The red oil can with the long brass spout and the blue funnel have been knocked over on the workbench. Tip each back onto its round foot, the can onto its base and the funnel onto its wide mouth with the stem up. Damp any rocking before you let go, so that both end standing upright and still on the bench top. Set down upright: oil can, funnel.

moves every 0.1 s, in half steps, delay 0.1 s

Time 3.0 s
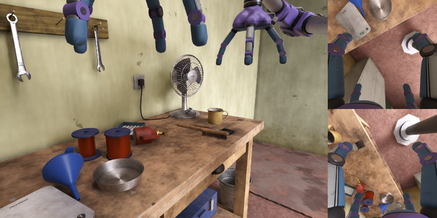C513 R580499441500600500459500409195t500390679i609500679m500609679r391500679 L488490334500600500541500591196t500610679i610500679m500390679r390500679

hold
Ri503500499r497500499
Ri513500494r487500494
Ri523500489r477500489
Ri526500486r474500486
Ri522500486r478500486
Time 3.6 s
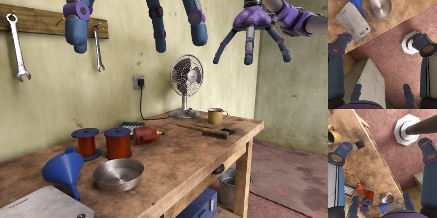C513 R580499441500600500459500409195t500390679i626500672m500609679r374500672 L488490334500600500541500591196t500610679i610500679m500390679r390500679

Ri515500489r485500489
hold
Ri504500496r496500496
Rt500501500m500499500
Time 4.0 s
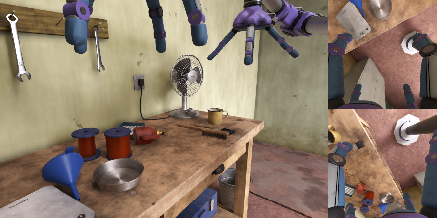C513 R580499441500600500459500409195t500390679i644500659m500609679r356500659 L488490334500600500541500591196t500610679i610500679m500390679r390500679

R487502501497502502500t500512500m500488500
R463502502489504505500
R438506504479506509500t500510500m500489500
R421508506473510513500t500506499m500490499
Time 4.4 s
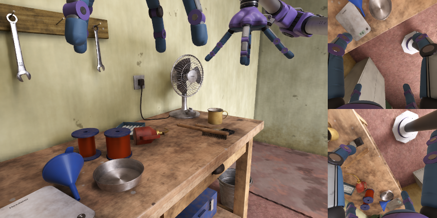C513 R577500441498600496458496409179t500400679i642500661m500599679r358500661 L488490334500600500541500591196t500610679i610500679m500390679r390500679

R404514507467510515500t500505500m500489500
R395520506463512517500t500506500m500489500
R392526506463514517500t500507500m500488500
R392530506461514518500t500508500m500489500
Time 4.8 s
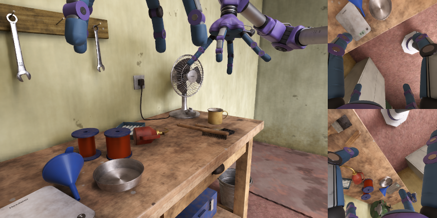C513 R558502442488596474453472416160t500408679i642500661m500587679r358500661 L488490334500600500541500591196t500610679i610500679m500390679r390500679

R399534506463514519500t500508500m500489500
R410532504464514518500t500508500m500488500
R414532503465514520500t500508500m500488500
R413538502464516521500t500508500m500488500
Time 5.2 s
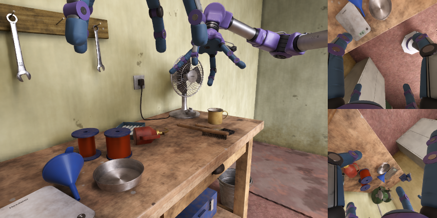C513 R535509442473582449451443434132t500419679i642500661m500571679r358500661 L488490334500600500541500591196t500610679i610500679m500390679r390500679

R417542501462516522500t500508500m500495500
R423542500463518524500t500508500m500496500
R426542500463520524500t500511500
R431542500465520523500t500501500m500497500
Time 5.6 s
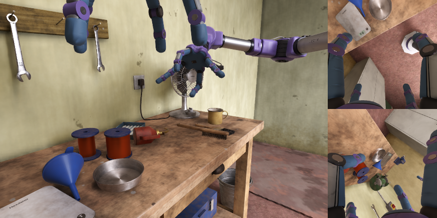C513 R518518442456561434455421458114t500429679i642500662m500563679r358500661 L488490334500600500541500591196t500610679i610500679m500390679r390500679

R438540497466522525500t500507499i502500498m500486498r498500498
R445538495467524526500t500505500i504500496m500499500r496500496
R453534497469526525500t500510499i503500497m500491498r497500497
R457528497470528524500t500502500i503500497m500506500r497500497
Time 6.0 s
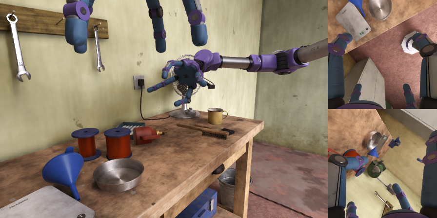C513 R506525441437535430465407485099t500437679i640500662m500556678r359500662 L488490334500600500541500591196t500610679i610500679m500390679r390500679

R463522498471530521500
R470514498471534521500i503500497m500507501r494500494
R474510500471536518500i503500497
R479504501474536515500
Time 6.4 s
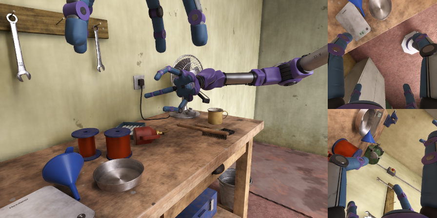C513 R498528442420510441479403512102t500439678i638500664m500561678r361500663 L488490334500600500541500591196t500610679i610500679m500390679r390500679

R482496505476538511500i505500496
R484492505476538506500
R489488505476538504500
R493488504477534498500i505500496
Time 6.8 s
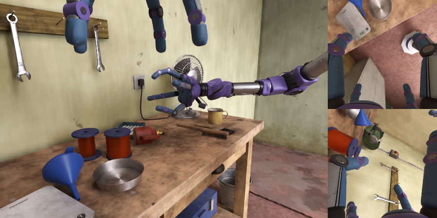C513 R494527444408497461490405531103t500439678i640500663m500562679r360500663 L488490334500600500541500591196t500610679i610500679m500390679r390500679

R496490505480528494500i504500496
R494492506482526490500
R493492504479528485500i504500496
R497492502476526482500
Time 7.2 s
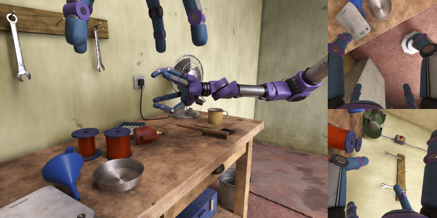C513 R492525446401497485495412548103t500439678i642500661m500562679r360500663 L488490334500600500541500591196t500610679i610500679m500390679r390500679

R497494499476524478500
R497496499477520472500
R499500498476516470500
R498504501478516469500
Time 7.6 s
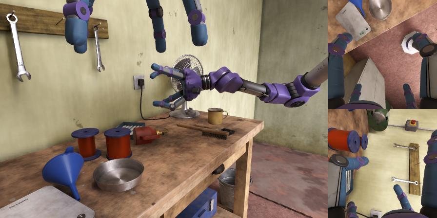C513 R492525447401511499491422562103t500439679i643500661m500562679r360500663 L488490334500600500541500591196t500610679i610500679m500390679r390500679

R498508504478514466500
R497510507477512465500
R496512512476512463500i505500496
R496514517478512462500
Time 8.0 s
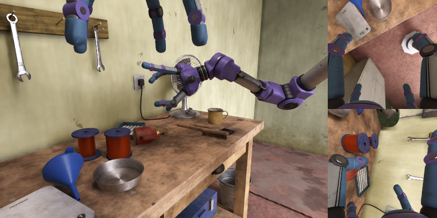C513 R491527448407537505480439577103t500439679i643500661m500562679r360500663 L488490334500600500541500591196t500610679i610500679m500390679r390500679

R495516522478512462500i503500497
R496520527477514460500
R496522531475516461500
R496526534476516463500
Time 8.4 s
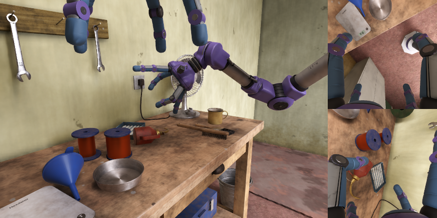C513 R491532452421562505474460588103t500438679i646500657m500562679r360500663 L488490334500600500541500591196t500610679i610500679m500390679r390500679

R497528535478514462500
R496532534478514462500
R496536531478516462500
R500540529478516462500
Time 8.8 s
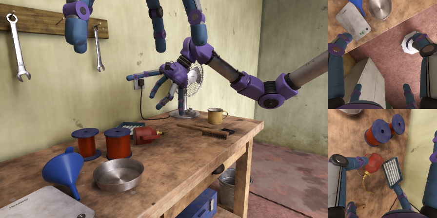C513 R491539459441581500475483595103t500438679i646500657m500562679r360500663 L488490334500600500541500591196t500610679i610500679m500390679r390500679

R501542523479514464500
R502544518480512465500
R505544511482510469500
R506540506484510472500
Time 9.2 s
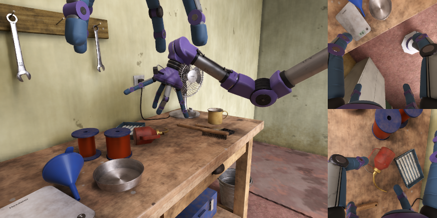C513 R492548463463592490483504598103t500439679i646500657m500562679r360500663 L488490334500600500541500591196t500610679i610500679m500390679r390500679

R506536501486508475500
R504530500490506480500
R505526497492504484500
R505520497494502487500
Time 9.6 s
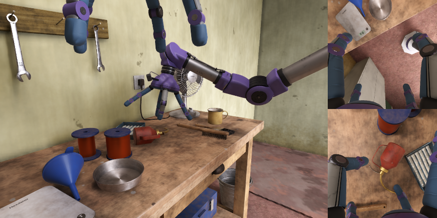C513 R494555463478596483489515598103t500438679i646500657m500562679r360500663 L488490334500600500541500591196t500610679i610500679m500390679r390500679

hold
hold
hold
R495520496501500502500
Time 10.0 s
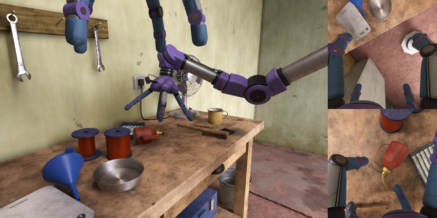C513 R494557463482596481491518598103t500438679i646500657m500562679r360500663 L488490334500600500541500591196t500610679i610500679m500390679r390500679

R490538495
R487552492
R487554492501502502500
R487554492
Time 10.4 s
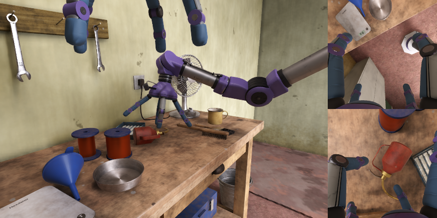C513 R492565462482596481491517598103t500439679i646500657m500562679r360500663 L488490334500600500541500591196t500610679i610500679m500390679r390500679

R489550490
R492540491
R495528496
R497514499
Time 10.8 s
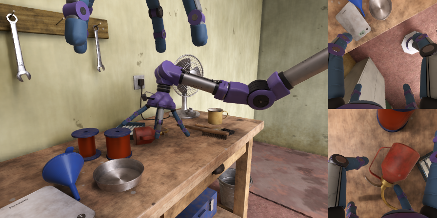C513 R490575460481596482491517598103t500439679i646500657m500562679r360500663 L488490334500600500541500591196t500610679i610500679m500390679r390500679

hold
hold
hold
Rt500511500m500488500
hold
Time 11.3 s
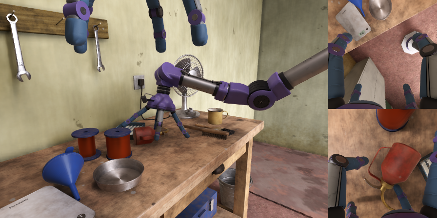C513 R490576460481596482491517598103t500439679i646500657m500561679r360500663 L488490334500600500541500591196t500610679i610500679m500390679r390500679

Rt500511500m500488500
Rt500501499i499500501m500498499r495500495
R500500500t500505498i495500504m500492497r497500497
Rt500511496i493500506m500483494r501500500
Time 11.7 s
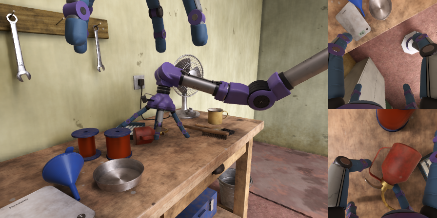C513 R490576460481596482491517598085t500447679i646500657m500552679r360500663 L488490334500600500541500591196t500610679i610500679m500390679r390500679

Rt500515496i492500506m500479493r504500503
Rt500514496i492500506r505500504
Rt500516495i492500506m501478493r504500503
Ri492500505
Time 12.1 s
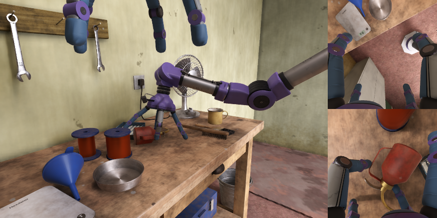C513 R490576460481596482491517598081t500449678i636500665m499550678r368500669 L488490334500600500541500591196t500610679i610500679m500390679r390500679

Ri492500505r502500501
R499498498i492500505
Ri492500505r502500501
Ri491500505r504500503
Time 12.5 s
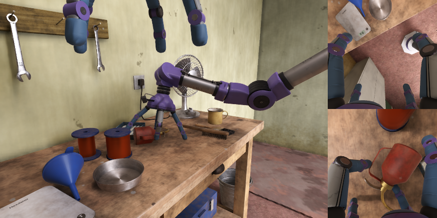C513 R490576460481596482491517598081t500449678i627500671m499550678r371500671 L488490334500600500541500591196t500610679i610500679m500390679r390500679

Ri491500504r505500503
Ri493500504r503500502
Rr499500499
Rr500500499
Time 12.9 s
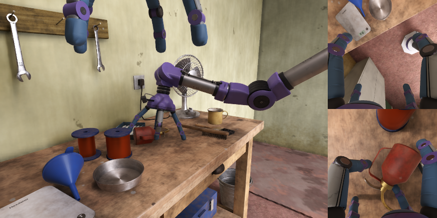C513 R490576460481596482491517598081t500449678i618500676m499550678r375500673 L488490334500600500541500591196t500610679i610500679m500390679r390500679

hold
Ri499500500m502478493r504500502
Rr507500503
hold
hold
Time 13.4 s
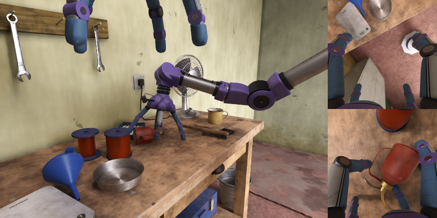C513 R490576460481596482491517598081t500449678i615500677m499550678r378500674 L488490334500600500541500591196t500610679i610500679m500390679r390500679

Rr504500502
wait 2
R506484501
R511466502
R516444506
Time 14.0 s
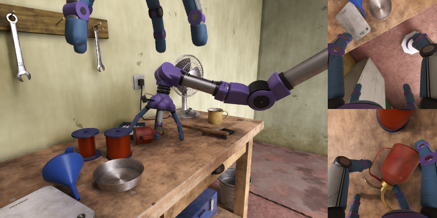C513 R490575460481596482491517598081t500449678i615500677m500550678r385500677 L488490334500600500541500591196t500610679i610500679m500390679r390500679

R519432511502498499500
R520428523509496492500
R516438532515494486500
R509460540520492480500
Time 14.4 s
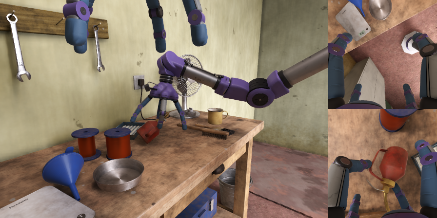C513 R493564461481597483491516598080t500450678i615500677m501549678r385500677 L488490334500600500541500591196t500610679i610500679m500390679r390500679

R504482543525490476500
R501492542527488475500
R501494542527490475500
R503492541526490478500
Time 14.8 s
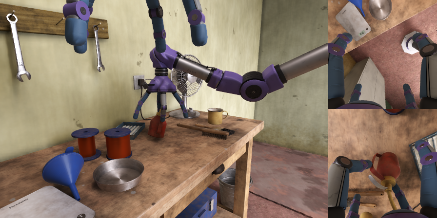C513 R496558471499600499485501599079t500450678i615500677m500549678r385500677 L488490334500600500541500591196t500610679i610500679m500390679r390500679

R502492539526490478500
R502494537525490479500
R501494531522492483500
R501496528520492487500
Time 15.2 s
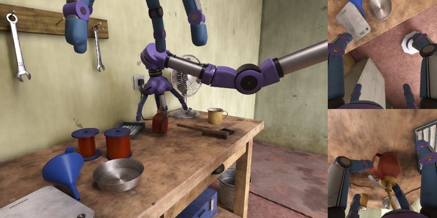C513 R497557480514598516477488596079t500450678i615500677m501549678r385500677 L488490334500600500541500591196t500610679i610500679m500390679r390500679

R499496524517494489500
R500496519514494489500
R500494514512496492500
Rt500515495m498479493
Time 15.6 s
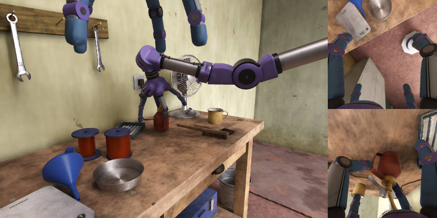C513 R498557486522593528471479593079t500450678i615500677m502549678r385500677 L488490334500600500541500591196t500610679i610500679m500390679r390500679

hold
hold
R498498501497500499500
R498498501493500500500m497479493
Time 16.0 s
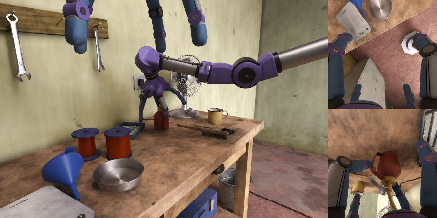C513 R498556487523592530470477593079t500450678i615500677m502549678r385500677 L488490334500600500541500591196t500610679i610500679m500390679r390500679

R499502503490500499500
R499508503488500500500
R499516503
R499520503497500499500
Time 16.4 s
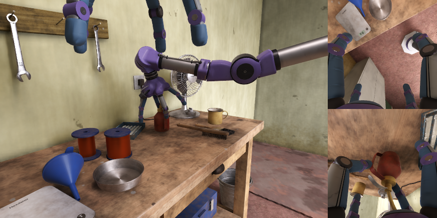C513 R498558487524594524470484594079t500450678i615500677m501549678r385500677 L488490334500600500541500591196t500610679i610500679m500390679r390500679

R500518500
R499510498
R499506498
hold
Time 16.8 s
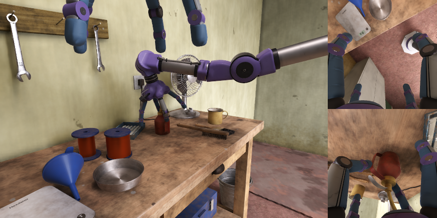C513 R498562488525594522469486594079t500450678i615500677m500549678r385500677 L488490334500600500541500591196t500610679i610500679m500390679r390500679

hold
R500502500t500511497m500484495
Rt500504499m500494499
Rt500499500m500501500
Rt500497500m500503500
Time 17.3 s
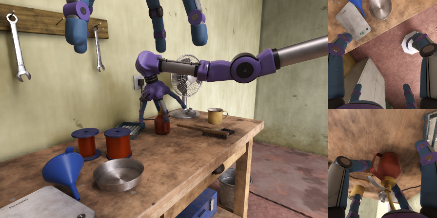C513 R498562488524594523470485594079t500450678i615500677m499549678r385500677 L488490334500600500541500591196t500610679i610500679m500390679r390500679

Rt500494500m501504500
Rt500490501i515500492m501510500r485500492
Ri517500491m501511500r480500489
Rt500495501i517500490m501507500r477500485
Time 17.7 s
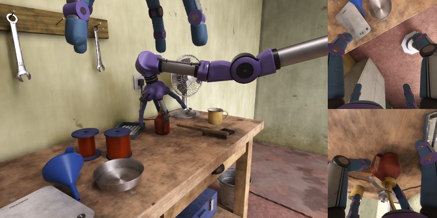C513 R498562487524594523469485594092t500444678i618500676m499556679r382500676 L488490334500600500541500591196t500610679i610500679m500390679r390500679

Rt500498500i516500489m500502500r484500489
Ri514500490r489500491
Rt500499500i510500492r494500495
Rr497500497
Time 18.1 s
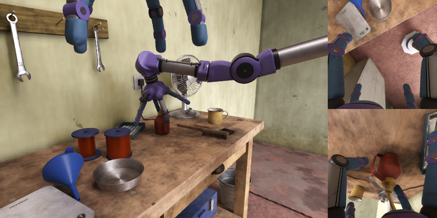C513 R498562487524594523469485594103t500439679i638500664m500562678r359500662 L488490334500600500541500591196t500610679i610500679m500390679r390500679

Ri503500498r498500498
Ri504500496
R500498500i503500497r499500499
hold
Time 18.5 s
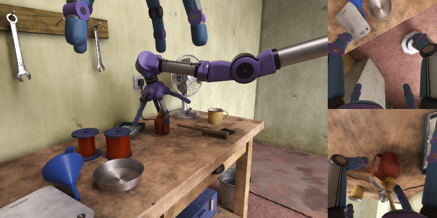C513 R498562488524594523469485594104t500439679i645500659m500562678r355500658 L488490334500600500541500591196t500610679i610500679m500390679r390500679

hold
hold
R499498498
R496490493
R490478485
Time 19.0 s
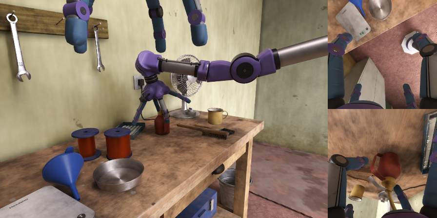C513 R498562487524594523469485594104t500439679i646500657m500562678r355500658 L488490334500600500541500591196t500610679i610500679m500390679r390500679

R483464478
R479454471
R478442469
R482438471
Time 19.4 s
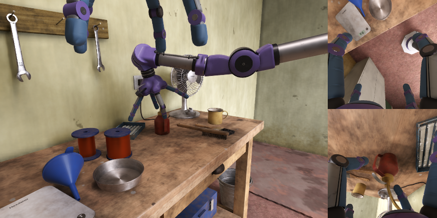C513 R494554482524594523469485594104t500438679i646500657m500562678r355500658 L488490334500600500541500591196t500610679i610500679m500390679r390500679

R487438480
R491444487
R495452492
R498462497
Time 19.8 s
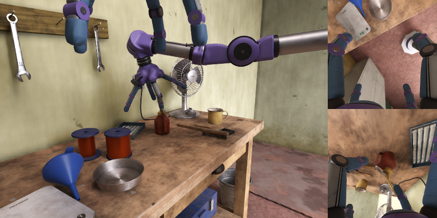C513 R491543479524594523469485594104t500438679i646500657m500562678r354500658 L488490334500600500541500591196t500610679i610500679m500390679r390500679

R500478500
hold
hold
hold
Rt500497501i498500502m500502501r501500502
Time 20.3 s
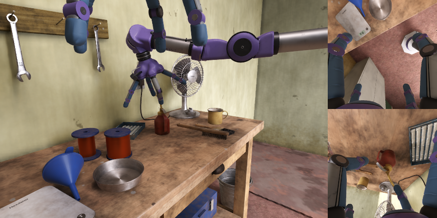C513 R491537478524594523469485594104t500438679i646500657m500562678r354500658 L488490334500600500541500591196t500610679i610500679m500390679r390500679

Rt500486503i490500508m500514503r509500508
Rt500474504i477500516m500529504r523500516
Rt500460499i469500518m500535500r531500518
Rt500469498i473500514m500534497r527500514
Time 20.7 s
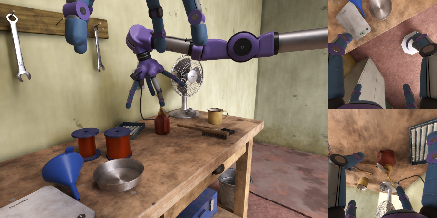C513 R491537478524594523469485594132t500424682i636500665m500576682r363500665 L488490334500600500541500591196t500610679i610500679m500390679r390500679

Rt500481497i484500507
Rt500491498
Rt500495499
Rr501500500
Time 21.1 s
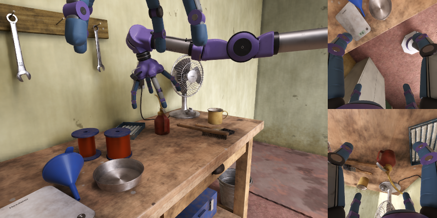C513 R491537478524594523469485594195t500391679i610500679m500609679r390500679 L488490334500600500541500591196t500610679i610500679m500390679r390500679

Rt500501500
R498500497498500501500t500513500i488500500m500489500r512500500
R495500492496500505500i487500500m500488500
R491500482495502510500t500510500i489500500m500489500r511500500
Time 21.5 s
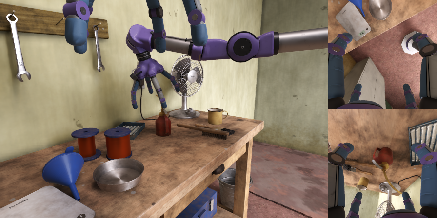C513 R491537478524595522470486594186t500397680i603500679m500603680r397500679 L488490334500600500541500591196t500610679i610500679m500390679r390500679

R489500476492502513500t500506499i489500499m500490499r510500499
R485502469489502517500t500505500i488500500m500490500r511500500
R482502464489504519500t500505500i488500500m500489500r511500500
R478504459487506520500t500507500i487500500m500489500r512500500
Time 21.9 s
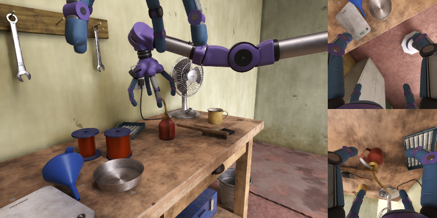C513 R488538472514598516472488595163t500406679i588500679m500590679r411500679 L488490334500600500541500591196t500610679i610500679m500390679r390500679

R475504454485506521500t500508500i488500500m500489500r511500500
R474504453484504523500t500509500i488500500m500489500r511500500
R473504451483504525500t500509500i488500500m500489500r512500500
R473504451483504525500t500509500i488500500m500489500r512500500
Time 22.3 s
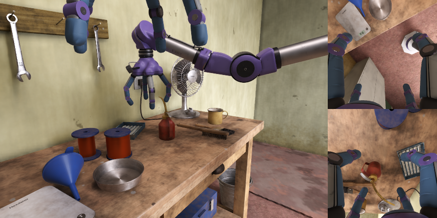C513 R482538462498600506477494597140t500416679i574500679m500576679r424500679 L488490334500600500541500591196t500610679i610500679m500390679r390500679

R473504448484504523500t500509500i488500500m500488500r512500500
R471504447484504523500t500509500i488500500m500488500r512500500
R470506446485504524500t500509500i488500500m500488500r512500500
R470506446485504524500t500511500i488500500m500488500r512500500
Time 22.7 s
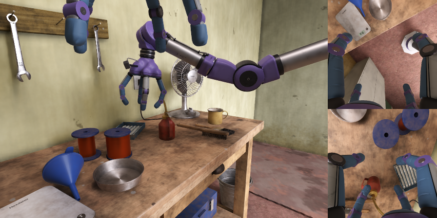C513 R475539451481598495481502598115t500428679i559500679m500562679r439500679 L488490334500600500541500591196t500610679i610500679m500390679r390500679

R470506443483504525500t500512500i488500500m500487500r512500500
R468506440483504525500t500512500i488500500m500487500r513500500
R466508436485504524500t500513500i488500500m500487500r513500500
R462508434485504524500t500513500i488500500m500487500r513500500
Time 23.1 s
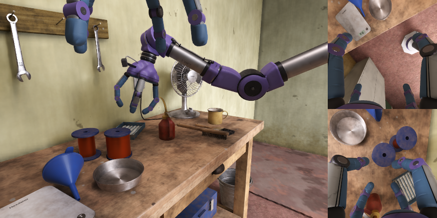C513 R468540438464592485483509598085t500442679i545500679m500547679r453500679 L488490334500600500541500591196t500610679i610500679m500390679r390500679

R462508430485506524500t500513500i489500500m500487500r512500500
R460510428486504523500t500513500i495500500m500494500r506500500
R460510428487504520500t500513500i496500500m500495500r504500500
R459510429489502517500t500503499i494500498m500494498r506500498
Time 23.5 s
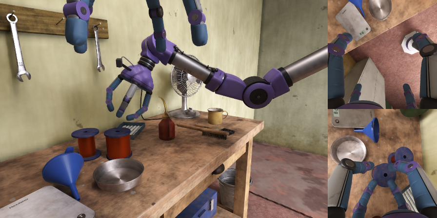C513 R459542423449583478484517597056t500459679i534500679m500535679r465500679 L488490334500600500541500591196t500610679i610500679m500390679r390500679

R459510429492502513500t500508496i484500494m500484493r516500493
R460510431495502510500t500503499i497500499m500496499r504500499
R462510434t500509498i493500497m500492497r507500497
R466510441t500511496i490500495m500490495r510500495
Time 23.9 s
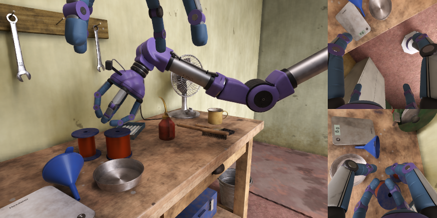C513 R451543409442577474484521597039t500467677i525500676m500525676r475500676 L488490334500600500541500591196t500610679i610500679m500390679r390500679

R470510446t500499502i507500503m500507503r493500503
R472512454t500495503
R476510459
R481510467
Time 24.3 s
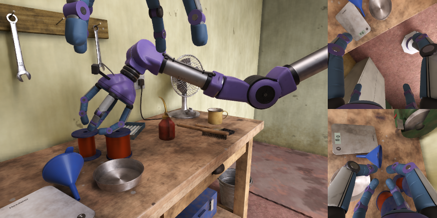C513 R444546398442577474484521597041t500468678i529500678m500530678r471500678 L488490334500600500541500591196t500610679i610500679m500390679r390500679

R484512475m500502500r498500500
R489510483i501500500
hold
R499500498
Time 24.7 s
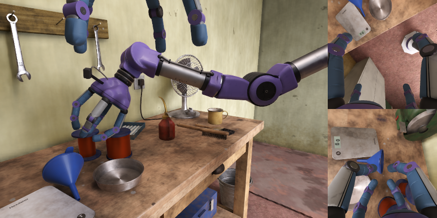C513 R441548393442577474484521597045t500467679i532500679m500532679r468500679 L488490334500600500541500591196t500610679i610500679m500390679r390500679

hold
hold
R492516495498500501500
R484532486497502499500
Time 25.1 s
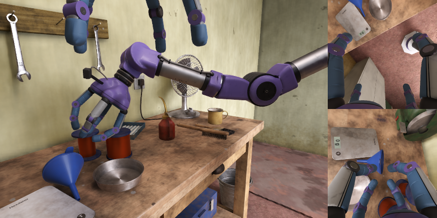C513 R441548393442577474484521597046t500467679i532500679m500533679r468500679 L488490334500600500541500591196t500610679i610500679m500390679r390500679

R478544481
R477546479
R480546480
R480540480
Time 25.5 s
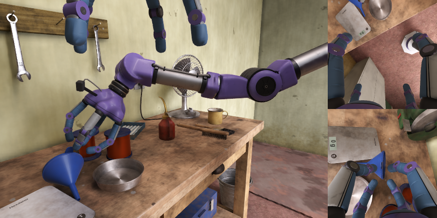C513 R437557389442577474485522596046t500467679i533500679m500533679r468500679 L488490334500600500541500591196t500610679i610500679m500390679r390500679

R485532484
R488522489
R494512494
hold
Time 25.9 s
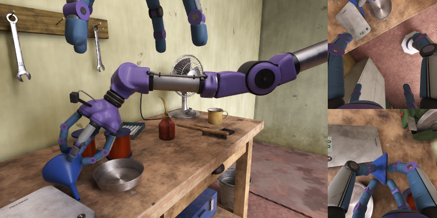C513 R434563386442577474485522596046t500467679i533500679m500533679r468500679 L488490334500600500541500591196t500610679i610500679m500390679r390500679

hold
hold
Rt500505500i495500500m500495500r504500500
hold
Rt500505500i495500500m500495500r505500500
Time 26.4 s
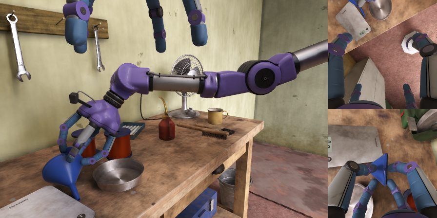C513 R434563386442577474485522596044t500468679i532500679m500532679r468500679 L488490334500600500541500591196t500610679i610500679m500390679r390500679

R500502500t500505500i495500500m500495500r505500500
Rt500505500i495500500m500495500r505500500
Rt500505500i495500500m500495500r505500500
Rt500505500i494500500m500494500r500501500
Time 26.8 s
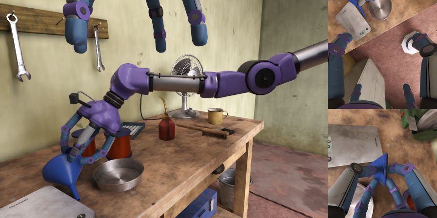C513 R434563386442577474485522596031t500475679i526500679m500526679r474500679 L488490334500600500541500591196t500610679i610500679m500390679r390500679

Rt500505500i499500500m500500499r499500500
Rt500501499i497500498m500497498r504500498
Rt500503498i492499496m500492496r509500497
Rt500506496i487499494m499488495r513500495
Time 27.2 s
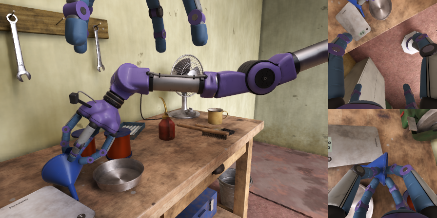C513 R434563386442577474485522596025t500479679i523501680m500524679r474500679 L488490334500600500541500591196t500610679i610500679m500390679r390500679

Rt500507496i487499493m499488494r512501494
Ri490498495m497490495
Ri491496495m496491495r509502495
hold
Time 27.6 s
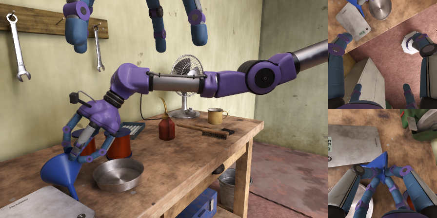C513 R434563386442577474485522596019t500481677i519503677m503520677r479499677 L488490334500600500541500591196t500610679i610500679m500390679r390500679

Rt500503499i493498497m497493497r506501498
Rt500501500i496498498m497496498r503501499
hold
hold
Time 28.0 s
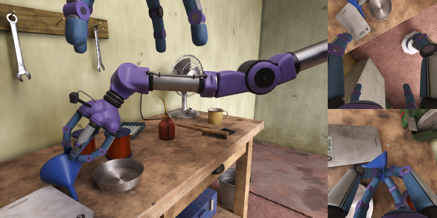C513 R434563386442577474485522596018t500481677i519502677m503519677r481499677 L488490334500600500541500591196t500610679i610500679m500390679r390500679

hold
hold
hold
Rt500501499i497498498m497497498r502502499
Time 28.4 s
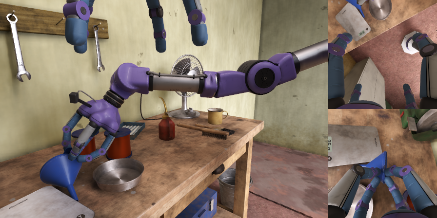C513 R434563386442577474485522596018t500481677i519502677m503519677r481498677 L488490334500600500541500591196t500610679i610500679m500390679r390500679

Rt500497500i502498500m497502500r498502501
Rt500492501i507498501m497507501r493502502
Rt500491502i508498502m497508502r492501503
Ri508499502m498508502r493500502
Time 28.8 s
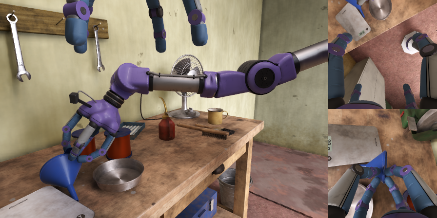C513 R434563386442577474485522596021t500480677i520502677m502520677r480499677 L488490334500600500541500591196t500610679i610500679m500390679r390500679

Ri504499501m499504501
R500498500501500502500
R502496499503502501500
R503496498506504501500
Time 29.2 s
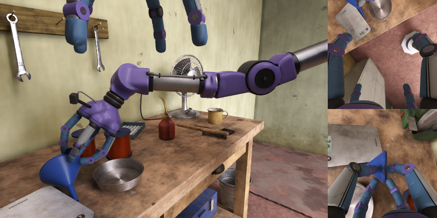C513 R434563386442577474485521597036t500472679i528500679m500528679r472500679 L488490334500600500541500591196t500610679i610500679m500390679r390500679

R501492497508506502500m501500500
R498490494509506503500
R495484492509506503500
R493486490511508502500
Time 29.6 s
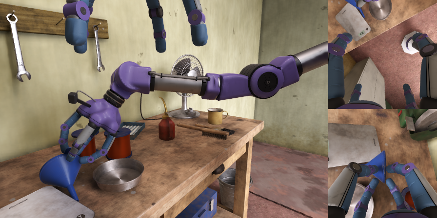C513 R434562385440577480488516598037t500472679i528500679m500528679r472500679 L488490334500600500541500591196t500610679i610500679m500390679r390500679

R490484488509508503500
R491488487508504502500
R493492493506502501500
R498496497503502501500
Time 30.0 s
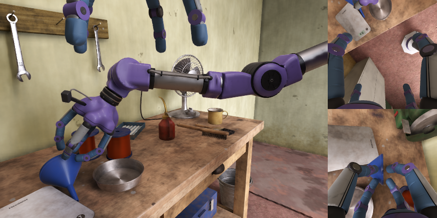C513 R432559383438577488492510599037t500472679i528500679m500528679r472500679 L488490334500600500541500591196t500610679i610500679m500390679r390500679

R499500498
hold
hold
hold
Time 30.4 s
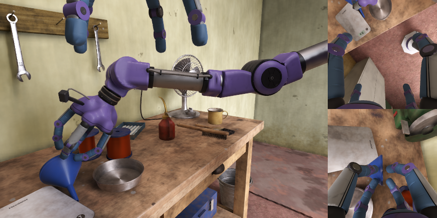C513 R431558383437577489493509599037t500472679i528500679m500528679r472500679 L488490334500600500541500591196t500610679i610500679m500390679r390500679

Rt500505500i494500500m500495500r506500500
R502500499
Rt500506500i494500500m500494500r506500500
Rt500506499i494500499m500494499r507500499
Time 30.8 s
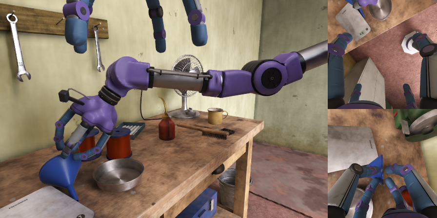C513 R432558383437577489493508599030t500476679i524500680m500525679r475500680 L488490334500600500541500591196t500610679i610500679m500390679r390500679

Rt500505500i494500500m500494500r506500500
Rt500505500i494500500m500494500r506500500
Rt500504500i494500500m500495500r506500500
Rt500505500i499500499m500494500r507500499
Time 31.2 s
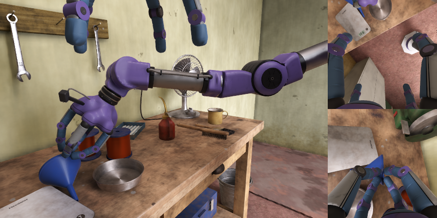C513 R432558383437577489493509599016t500483679i519500680m500518679r482500680 L488490334500600500541500591196t500610679i610500679m500390679r390500679

R500500500t500505500m500496500r507501499
Rt500505500m499499499r508501499
Rt500505500r507501499
Rt500506500m499500499r507501499
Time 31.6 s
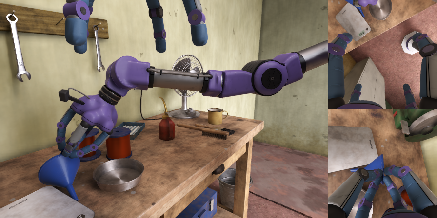C513 R432558383438577489493509599008t500488679i520500680m501516680r488499680 L488490334500600500541500591196t500610679i610500679m500390679r390500679

Rt500502499i496499499m499497499r505501498
Rt500503497i493499497m499493497r508500495
hold
R500502500
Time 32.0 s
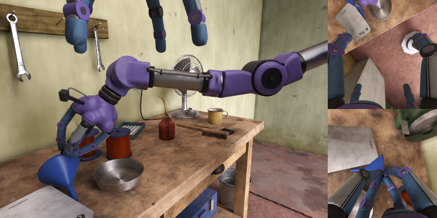C513 R432558383438577489493509599007t500489679i519501680m501516680r489500680 L488490334500600500541500591196t500610679i610500679m500390679r390500679

Ri494499497r507500496
R500500500
Rr506501496
Rt500502498
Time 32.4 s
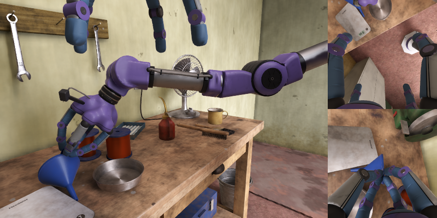C513 R432558383438577489493509599005t500489679i518501679m500515679r489500680 L488490334500600500541500591196t500610679i610500679m500390679r390500679

R500502500
hold
hold
hold
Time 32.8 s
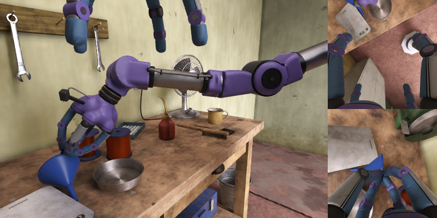C513 R432558383438577489493509599005t500489678i518501679m500514679r489501679 L488490334500600500541500591196t500610679i610500679m500390679r390500679

Rr505501497
Rt500501499
hold
Rt500503498i493499496m500493496r508500496
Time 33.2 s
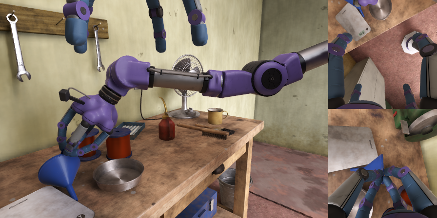C513 R432558383438577489493509599005t500490678i517501679m500514679r489501679 L488490334500600500541500591196t500610679i610500679m500390679r390500679

R502498503t500507497i489499494m500489494r512500494
R503496508i489499494m500488494r513500493
R503490512t500506497i492499496m500492496r511499494
R503480512t500505497i495499497m501495497r509499495
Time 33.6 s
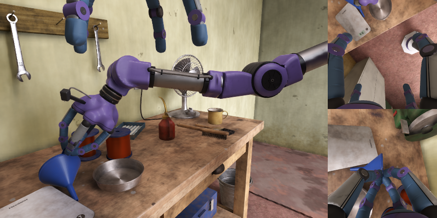C513 R432558384438577489493508599002t500490678i514501677m499511677r490502679 L488490334500600500541500591196t500610679i610500679m500390679r390500679

R508472512
R510468512r510498495
R509468511
R508472509
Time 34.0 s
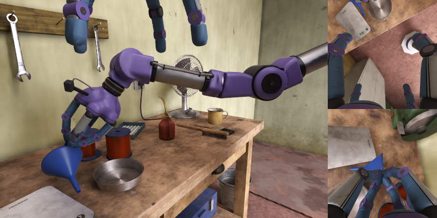C513 R434553386437577489493508599002t500490678i514501677m500511677r490502679 L488490334500600500541500591196t500610679i610500679m500390679r390500679

R506482506t500505498
hold
hold
Rm502495498
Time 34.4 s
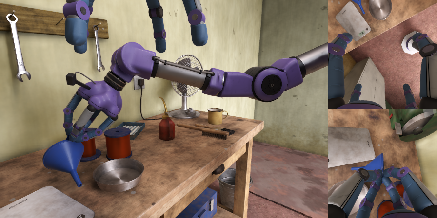C513 R435549387437577489493508599002t500490678i514501677m500511677r490502679 L488490334500600500541500591196t500610679i610500679m500390679r390500679

Ri495498498
R503492501
R510478501500498500500m501495497
R522464505502494499500
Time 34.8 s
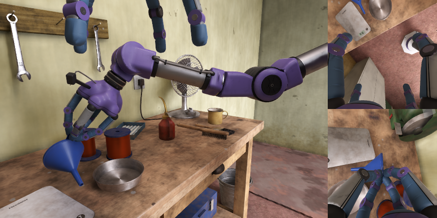C513 R435548387437577489493508599002t500490679i515501678m500511678r491502679 L488490334500600500541500591196t500610679i610500679m500390679r390500679

R539454513505486497500
R552452521507478496500t500507497i493499496m501494497r511498494
R559456528508472495500t500507496i492499495m502493496r512498493
R562466534509468492500t500508495i491498494m502492495r513498492
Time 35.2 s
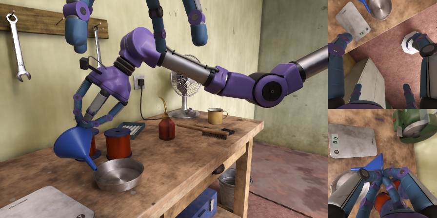C513 R442539390439578486484506599001t500490679i515501678m500511677r491502679 L488490334500600500541500591196t500610679i610500679m500390679r390500679

R563474535509466492500i491498495
R563482538511464491500
R564488540511464491500
R566494543509466492500m502493496
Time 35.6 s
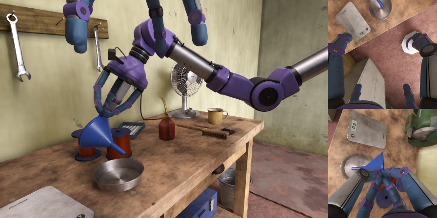C513 R458533397448583478459499591001t500490678i514501677m500510677r491502679 L488490334500600500541500591196t500610679i610500679m500390679r390500679

R571500547509466492500
R573508550509468492500
R574514552509470492500
R573522553507476493500
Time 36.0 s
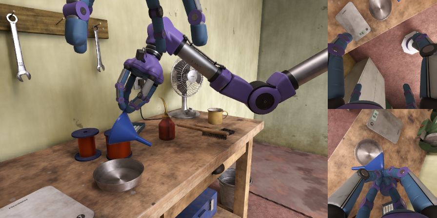C513 R473534407457586473439495579001t500490678i514501677m500510677r491502679 L488490334500600500541500591196t500610679i610500679m500390679r390500679

R571530554503484493500
R566538555501490494500
R561546553
R553550549
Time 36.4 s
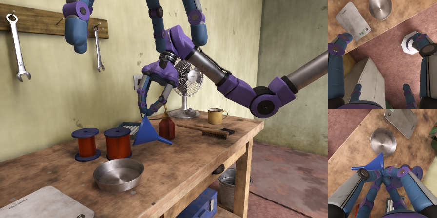C513 R487540418462588471431494572001t500490678i514501677m500510677r491502679 L488490334500600500541500591196t500610679i610500679m500390679r390500679

R543554544
R528550536t500506497i495498497m502497498r509498495
R517546527
R510538520
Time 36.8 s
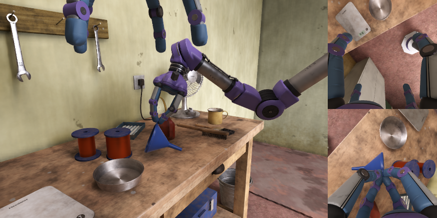C513 R495550426463588471431495572001t500490678i515501677m500511677r491502679 L488490334500600500541500591196t500610679i610500679m500390679r390500679

R506528513t500505497
R503518508
R502514506
R500510504
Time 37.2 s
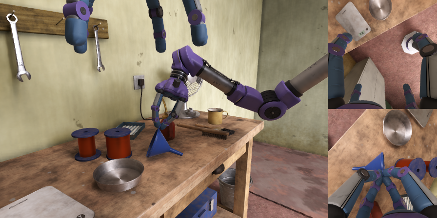C513 R496556429463588471431495572002t500490678i515501677m500511677r491502679 L488490334500600500541500591196t500610679i610500679m500390679r390500679

R499506503
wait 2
Rt500505498i495499498r508498496
Rt500502499i498500499m500499499r503499498
Rt500499500i501500500m500501500r499500500
Rt500497500i503500500m500503500r497500500
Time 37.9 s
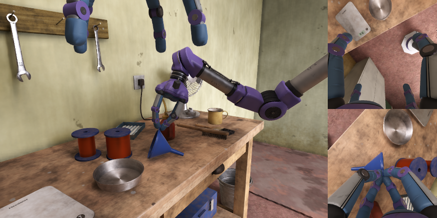C513 R496557429463588471431495572002t500490679i515501678m501512677r490502679 L488490334500600500541500591196t500610679i610500679m500390679r390500679

Rt500495500i505500500m500505500r496500499
Rt500487500i517499500m499516501r483499499
Rt500484500i517499501r483499500
Rt500487500i510499501r486498500
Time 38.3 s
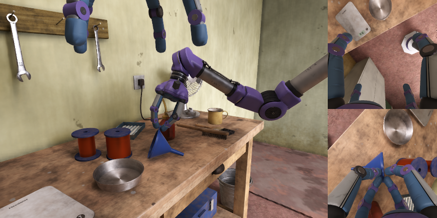C513 R496557429463588471431495572021t500480679i525501677m500521677r481502678 L488490334500600500541500591196t500610679i610500679m500390679r390500679

Ri501500501m500506501r493499501
hold
hold
R500498500
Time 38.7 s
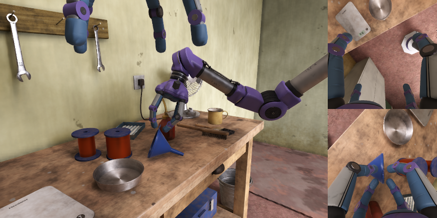C513 R496557429463588471431495572039t500471679i530500679m500529678r471501679 L488490334500600500541500591196t500610679i610500679m500390679r390500679

hold
hold
hold
R500498500
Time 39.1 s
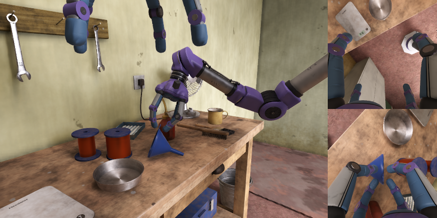C513 R496557429463588471431495572039t500470679i530500678m500530678r471501679 L488490334500600500541500591196t500610679i610500679m500390679r390500679

R501498502
R504492502
R505488504
R506480506
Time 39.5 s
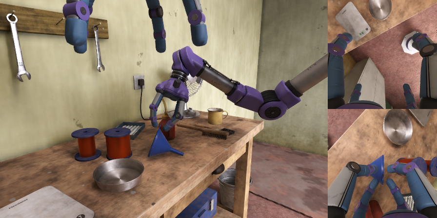C513 R497556429463588471431495572039t500470679i530500678m500530678r471501679 L488490334500600500541500591196t500610679i610500679m500390679r390500679

R507476507
R508474505
R508476505
hold
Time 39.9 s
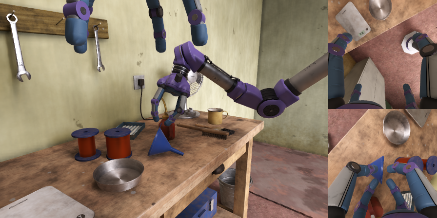C513 R498551431463588471431495572039t500470679i530500678m500530678r471501679 L488490334500600500541500591196t500610679i610500679m500390679r390500679

R501494502
hold
R500500500
hold
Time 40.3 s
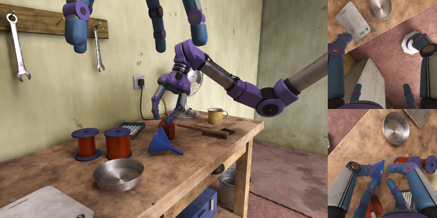C513 R498549431463588471431495572039t500470679i530500678m500530678r471501679 L488490334500600500541500591196t500610679i610500679m500390679r390500679

hold
hold
hold
hold
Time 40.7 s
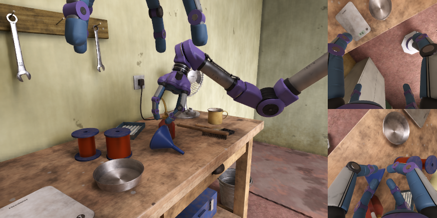C513 R498550431463588471431495572039t500470679i530500678m500530678r471501679 L488490334500600500541500591196t500610679i610500679m500390679r390500679

hold
R508504497502506503500
R516508495506512506500
R528514491510516508500
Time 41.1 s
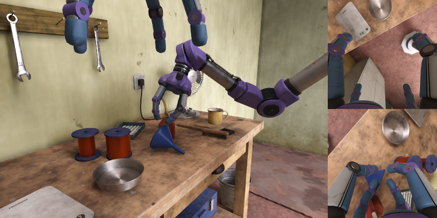C513 R499550431461588473433493574039t500470679i530500678m500530678r471501679 L488490334500600500541500591196t500610679i610500679m500390679r390500679

R534518490509520511500
R542522487510526512500
R546524487513530513500
R548528483514530515500
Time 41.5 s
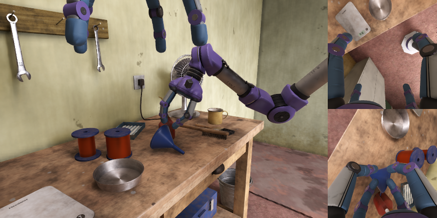C513 R507554429451586487447483583039t500470679i530500678m500530678r471501679 L488490334500600500541500591196t500610679i610500679m500390679r390500679

R550530485515530516500
R548530486514530515500
R545530485514530515500
R543532486513530513500
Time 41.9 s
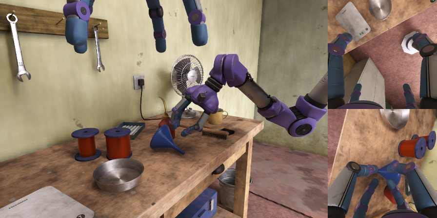C513 R515559427442581505466470589039t500470679i530500678m500530678r471501679 L488490334500600500541500591196t500610679i610500679m500390679r390500679

R540532488512528511500
R534530490511524510500
R528530491513520508500
R522530493510514508500
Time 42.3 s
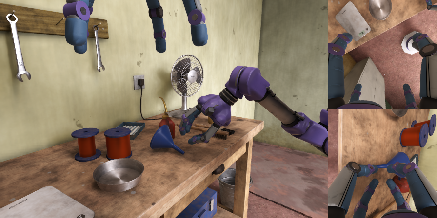C513 R524566425438574525489460591040t500470679i530500678m500530678r471501679 L488490334500600500541500591196t500610679i610500679m500390679r390500679

R516530495508510505500
R508520497504506502500
R503510498
hold
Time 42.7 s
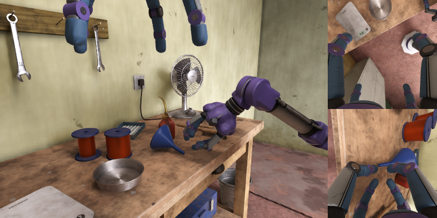C513 R527570424437571532496456590040t500470679i530500678m500530678r471501679 L488490334500600500541500591196t500610679i610500679m500390679r390500679

R500500500
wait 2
R484508508
R469518515500498500500
R459524522
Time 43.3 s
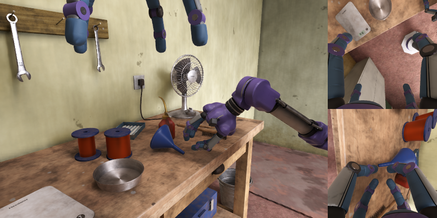C513 R527571424437571532496456590040t500470679i530500678m500530678r471501679 L488490334500600500541500591196t500610679i610500679m500390679r390500679

R458526523
R459526522
R464524521
R472518516
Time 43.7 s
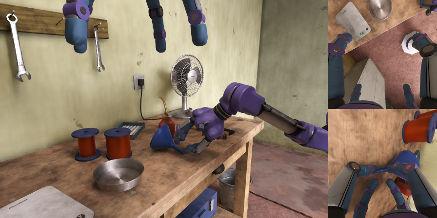C513 R517576429437571531495456590040t500470679i530500678m500530678r471501679 L488490334500600500541500591196t500610679i610500679m500390679r390500679

R480512510
R489508505
R497502502
hold
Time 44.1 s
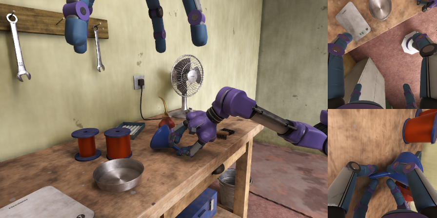C513 R513579432437571531495456590040t500470679i530500678m500530678r471501679 L488490334500600500541500591196t500610679i610500679m500390679r390500679

Rr500499500
hold
Rt500504500i496500500m500496500r505500500
R500502500r505500500
R502502499t500504500i496500500m500496500r505500500
R502502499t500504500i495500500m500496500r506500500
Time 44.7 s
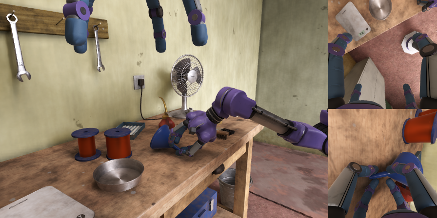C513 R513579432437571531495456590034t500473679i527500679m500527679r474500679 L488490334500600500541500591196t500610679i610500679m500390679r390500679

R502502499t500504500m500496500r505500500
Rt500502500i495500500m500495500r503500499
R502502499t500499500i495500500m500495500r500499499
Ri495500500m500495500
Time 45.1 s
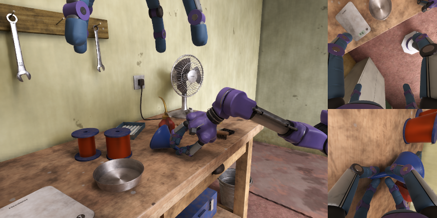C513 R513580432437571531495456590026t500477679i522500679m500523679r478501680 L488490334500600500541500591196t500610679i610500679m500390679r390500679

Ri495500500m500495500
R500502500t500502500i497500499m500498499r503499499
Rt500503499i497500498m500497498r504499499
hold
hold
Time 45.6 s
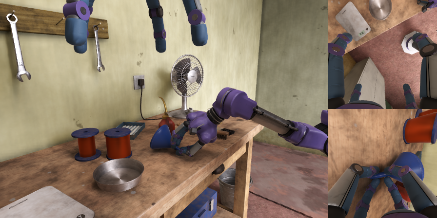C513 R513580432437571531495456590024t500476679i520499680m500520679r477501679 L488490334500600500541500591196t500610679i610500679m500390679r390500679

R498484501i497501498r503499498
R495464503
R492442503m501498499
R492428505499500498500
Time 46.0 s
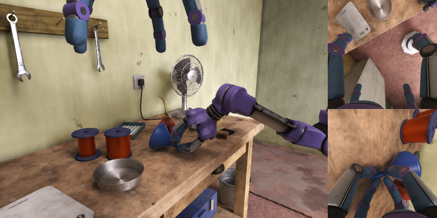C513 R513575432437571531495456590021t500477679i518500678m499518678r478501678 L488490334500600500541500591196t500610679i610500679m500390679r390500679

R490418507
R488414508498498497500
R490422507498496489500
R492432505495492482500
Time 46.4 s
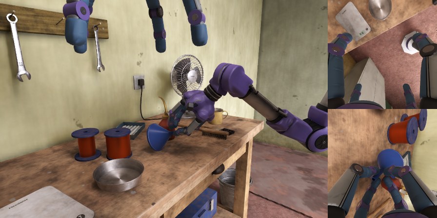C513 R511558433438573530493457590021t500477679i517500678m500517678r479501678 L488490334500600500541500591196t500610679i610500679m500390679r390500679

R495454503494488476500
R498472504493486471500
R498484504493486471500
R497488502494486473500
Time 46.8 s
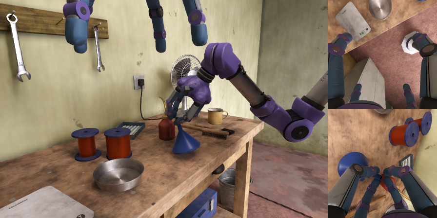C513 R510550434449583522479463590021t500477679i517500678m500517678r479501678 L488490334500600500541500591196t500610679i610500679m500390679r390500679

R498492501494488476500t500502499r501498500
R498492501494492480500
R498492501496494483500
R498494501497494488500
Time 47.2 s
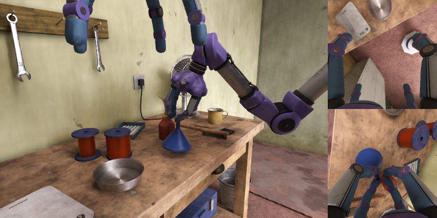C513 R510548434462591515466471590021t500477679i517500678m500517678r478501679 L488490334500600500541500591196t500610679i610500679m500390679r390500679

hold
hold
hold
R496504498501496497500
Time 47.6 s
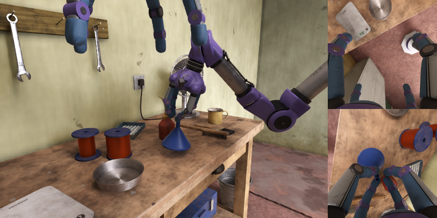C513 R510548434465593514463473589021t500477679i517500678m500517678r478501679 L488490334500600500541500591196t500610679i610500679m500390679r390500679

R492508498502490492500
R484516498502486489500
R479524497502486489500
R481532496503490493500
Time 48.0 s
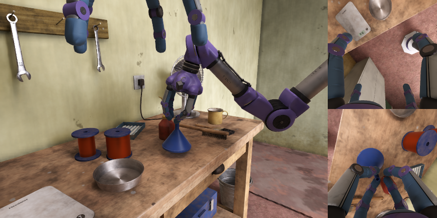C513 R508550433470594512455475586021t500477679i517500678m500517678r478501679 L488490334500600500541500591196t500610679i610500679m500390679r390500679

R483534496
R492528498
R497520499
R500512500
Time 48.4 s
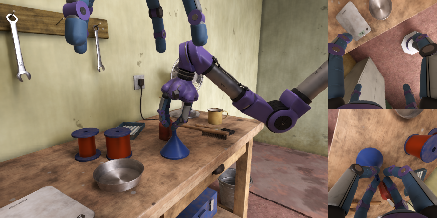C513 R505557433471595512452475584021t500477678i517500678m500517678r478501679 L488490334500600500541500591196t500610679i610500679m500390679r390500679

hold
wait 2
Rr501499499
Rt500499500r500499500
Rt500498500i502500500m500502500r498500500
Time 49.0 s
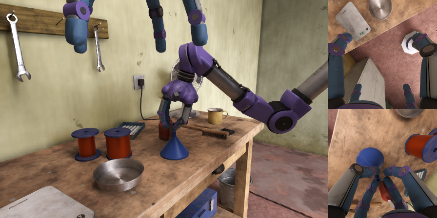C513 R505557433471595512452475584020t500478678i517500678m500517678r478501679 L488490334500600500541500591196t500610679i610500679m500390679r390500679

Rt500495500i505500500m500505500r495500500
Rt500489500i514500500m500514500r489499500
Rt500478500i525500501m500525501r478499500
Rt500484500r482499500
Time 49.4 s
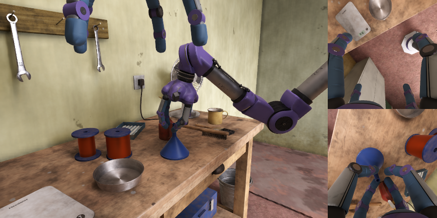C513 R505558433471595512452475584027t500474678i520500677m500520678r475501678 L488490334500600500541500591196t500610679i610500679m500390679r390500679

hold
Rt500498501i506500501
hold
Rm500501500
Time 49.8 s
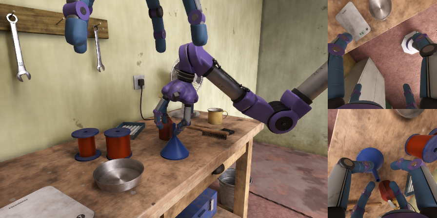C513 R505558433471595512452474584069t500455679i543500679m500544679r456500678 L488490334500600500541500591196t500610679i610500679m500390679r390500679

Ri501500500
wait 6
R505498504
R513496513
R522494526
R531492537
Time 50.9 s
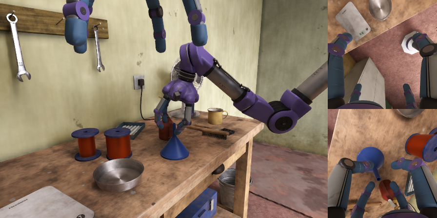C513 R507557434471595512452474584069t500455679i544500679m500544679r456500678 L488490334500600500541500591196t500610679i610500679m500390679r390500679

R541492545
R548488552
R550482558
R550474558
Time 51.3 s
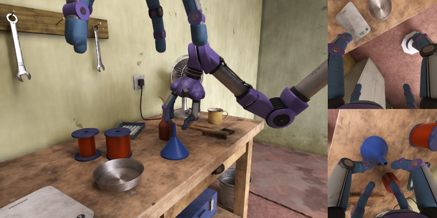C513 R515555443471595513452474584069t500455679i544500679m500544679r456500678 L488490334500600500541500591196t500610679i610500679m500390679r390500679

R545466552
R537460543
R528456532
R520456523
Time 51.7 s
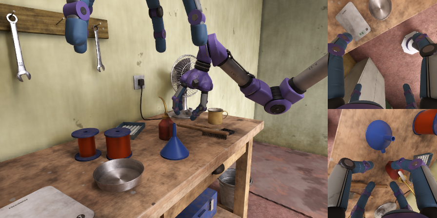C513 R524548453470595513452474584069t500455679i544500679m500544679r456500678 L488490334500600500541500591196t500610679i610500679m500390679r390500679

R511458514499500498500
R504462507
R500472504
hold
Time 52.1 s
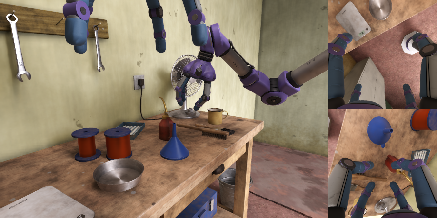C513 R527541457471595512452475584069t500455679i544500679m500544679r456500678 L488490334500600500541500591196t500610679i610500679m500390679r390500679

R500498500
hold
hold
hold
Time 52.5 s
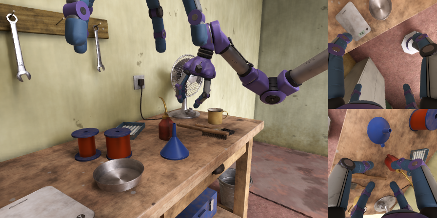C513 R527538457471595512452475584069t500455679i544500679m500544679r456500678 L488490334500600500541500591196t500610679i610500679m500390679r390500679

hold
hold
hold
hold
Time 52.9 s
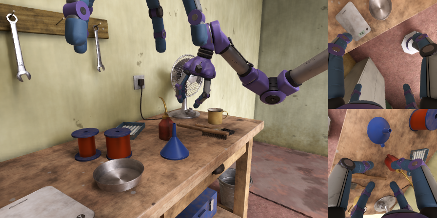C513 R527538457471595512452475584069t500455679i544500679m500544679r456500678 L488490334500600500541500591196t500610679i610500679m500390679r390500679

hold
hold
hold
hold
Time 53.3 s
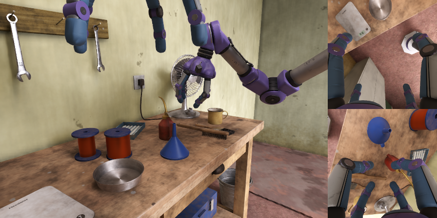C513 R527538457471595512452475584069t500455679i544500679m500544679r456500678 L488490334500600500541500591196t500610679i610500679m500390679r390500679

done
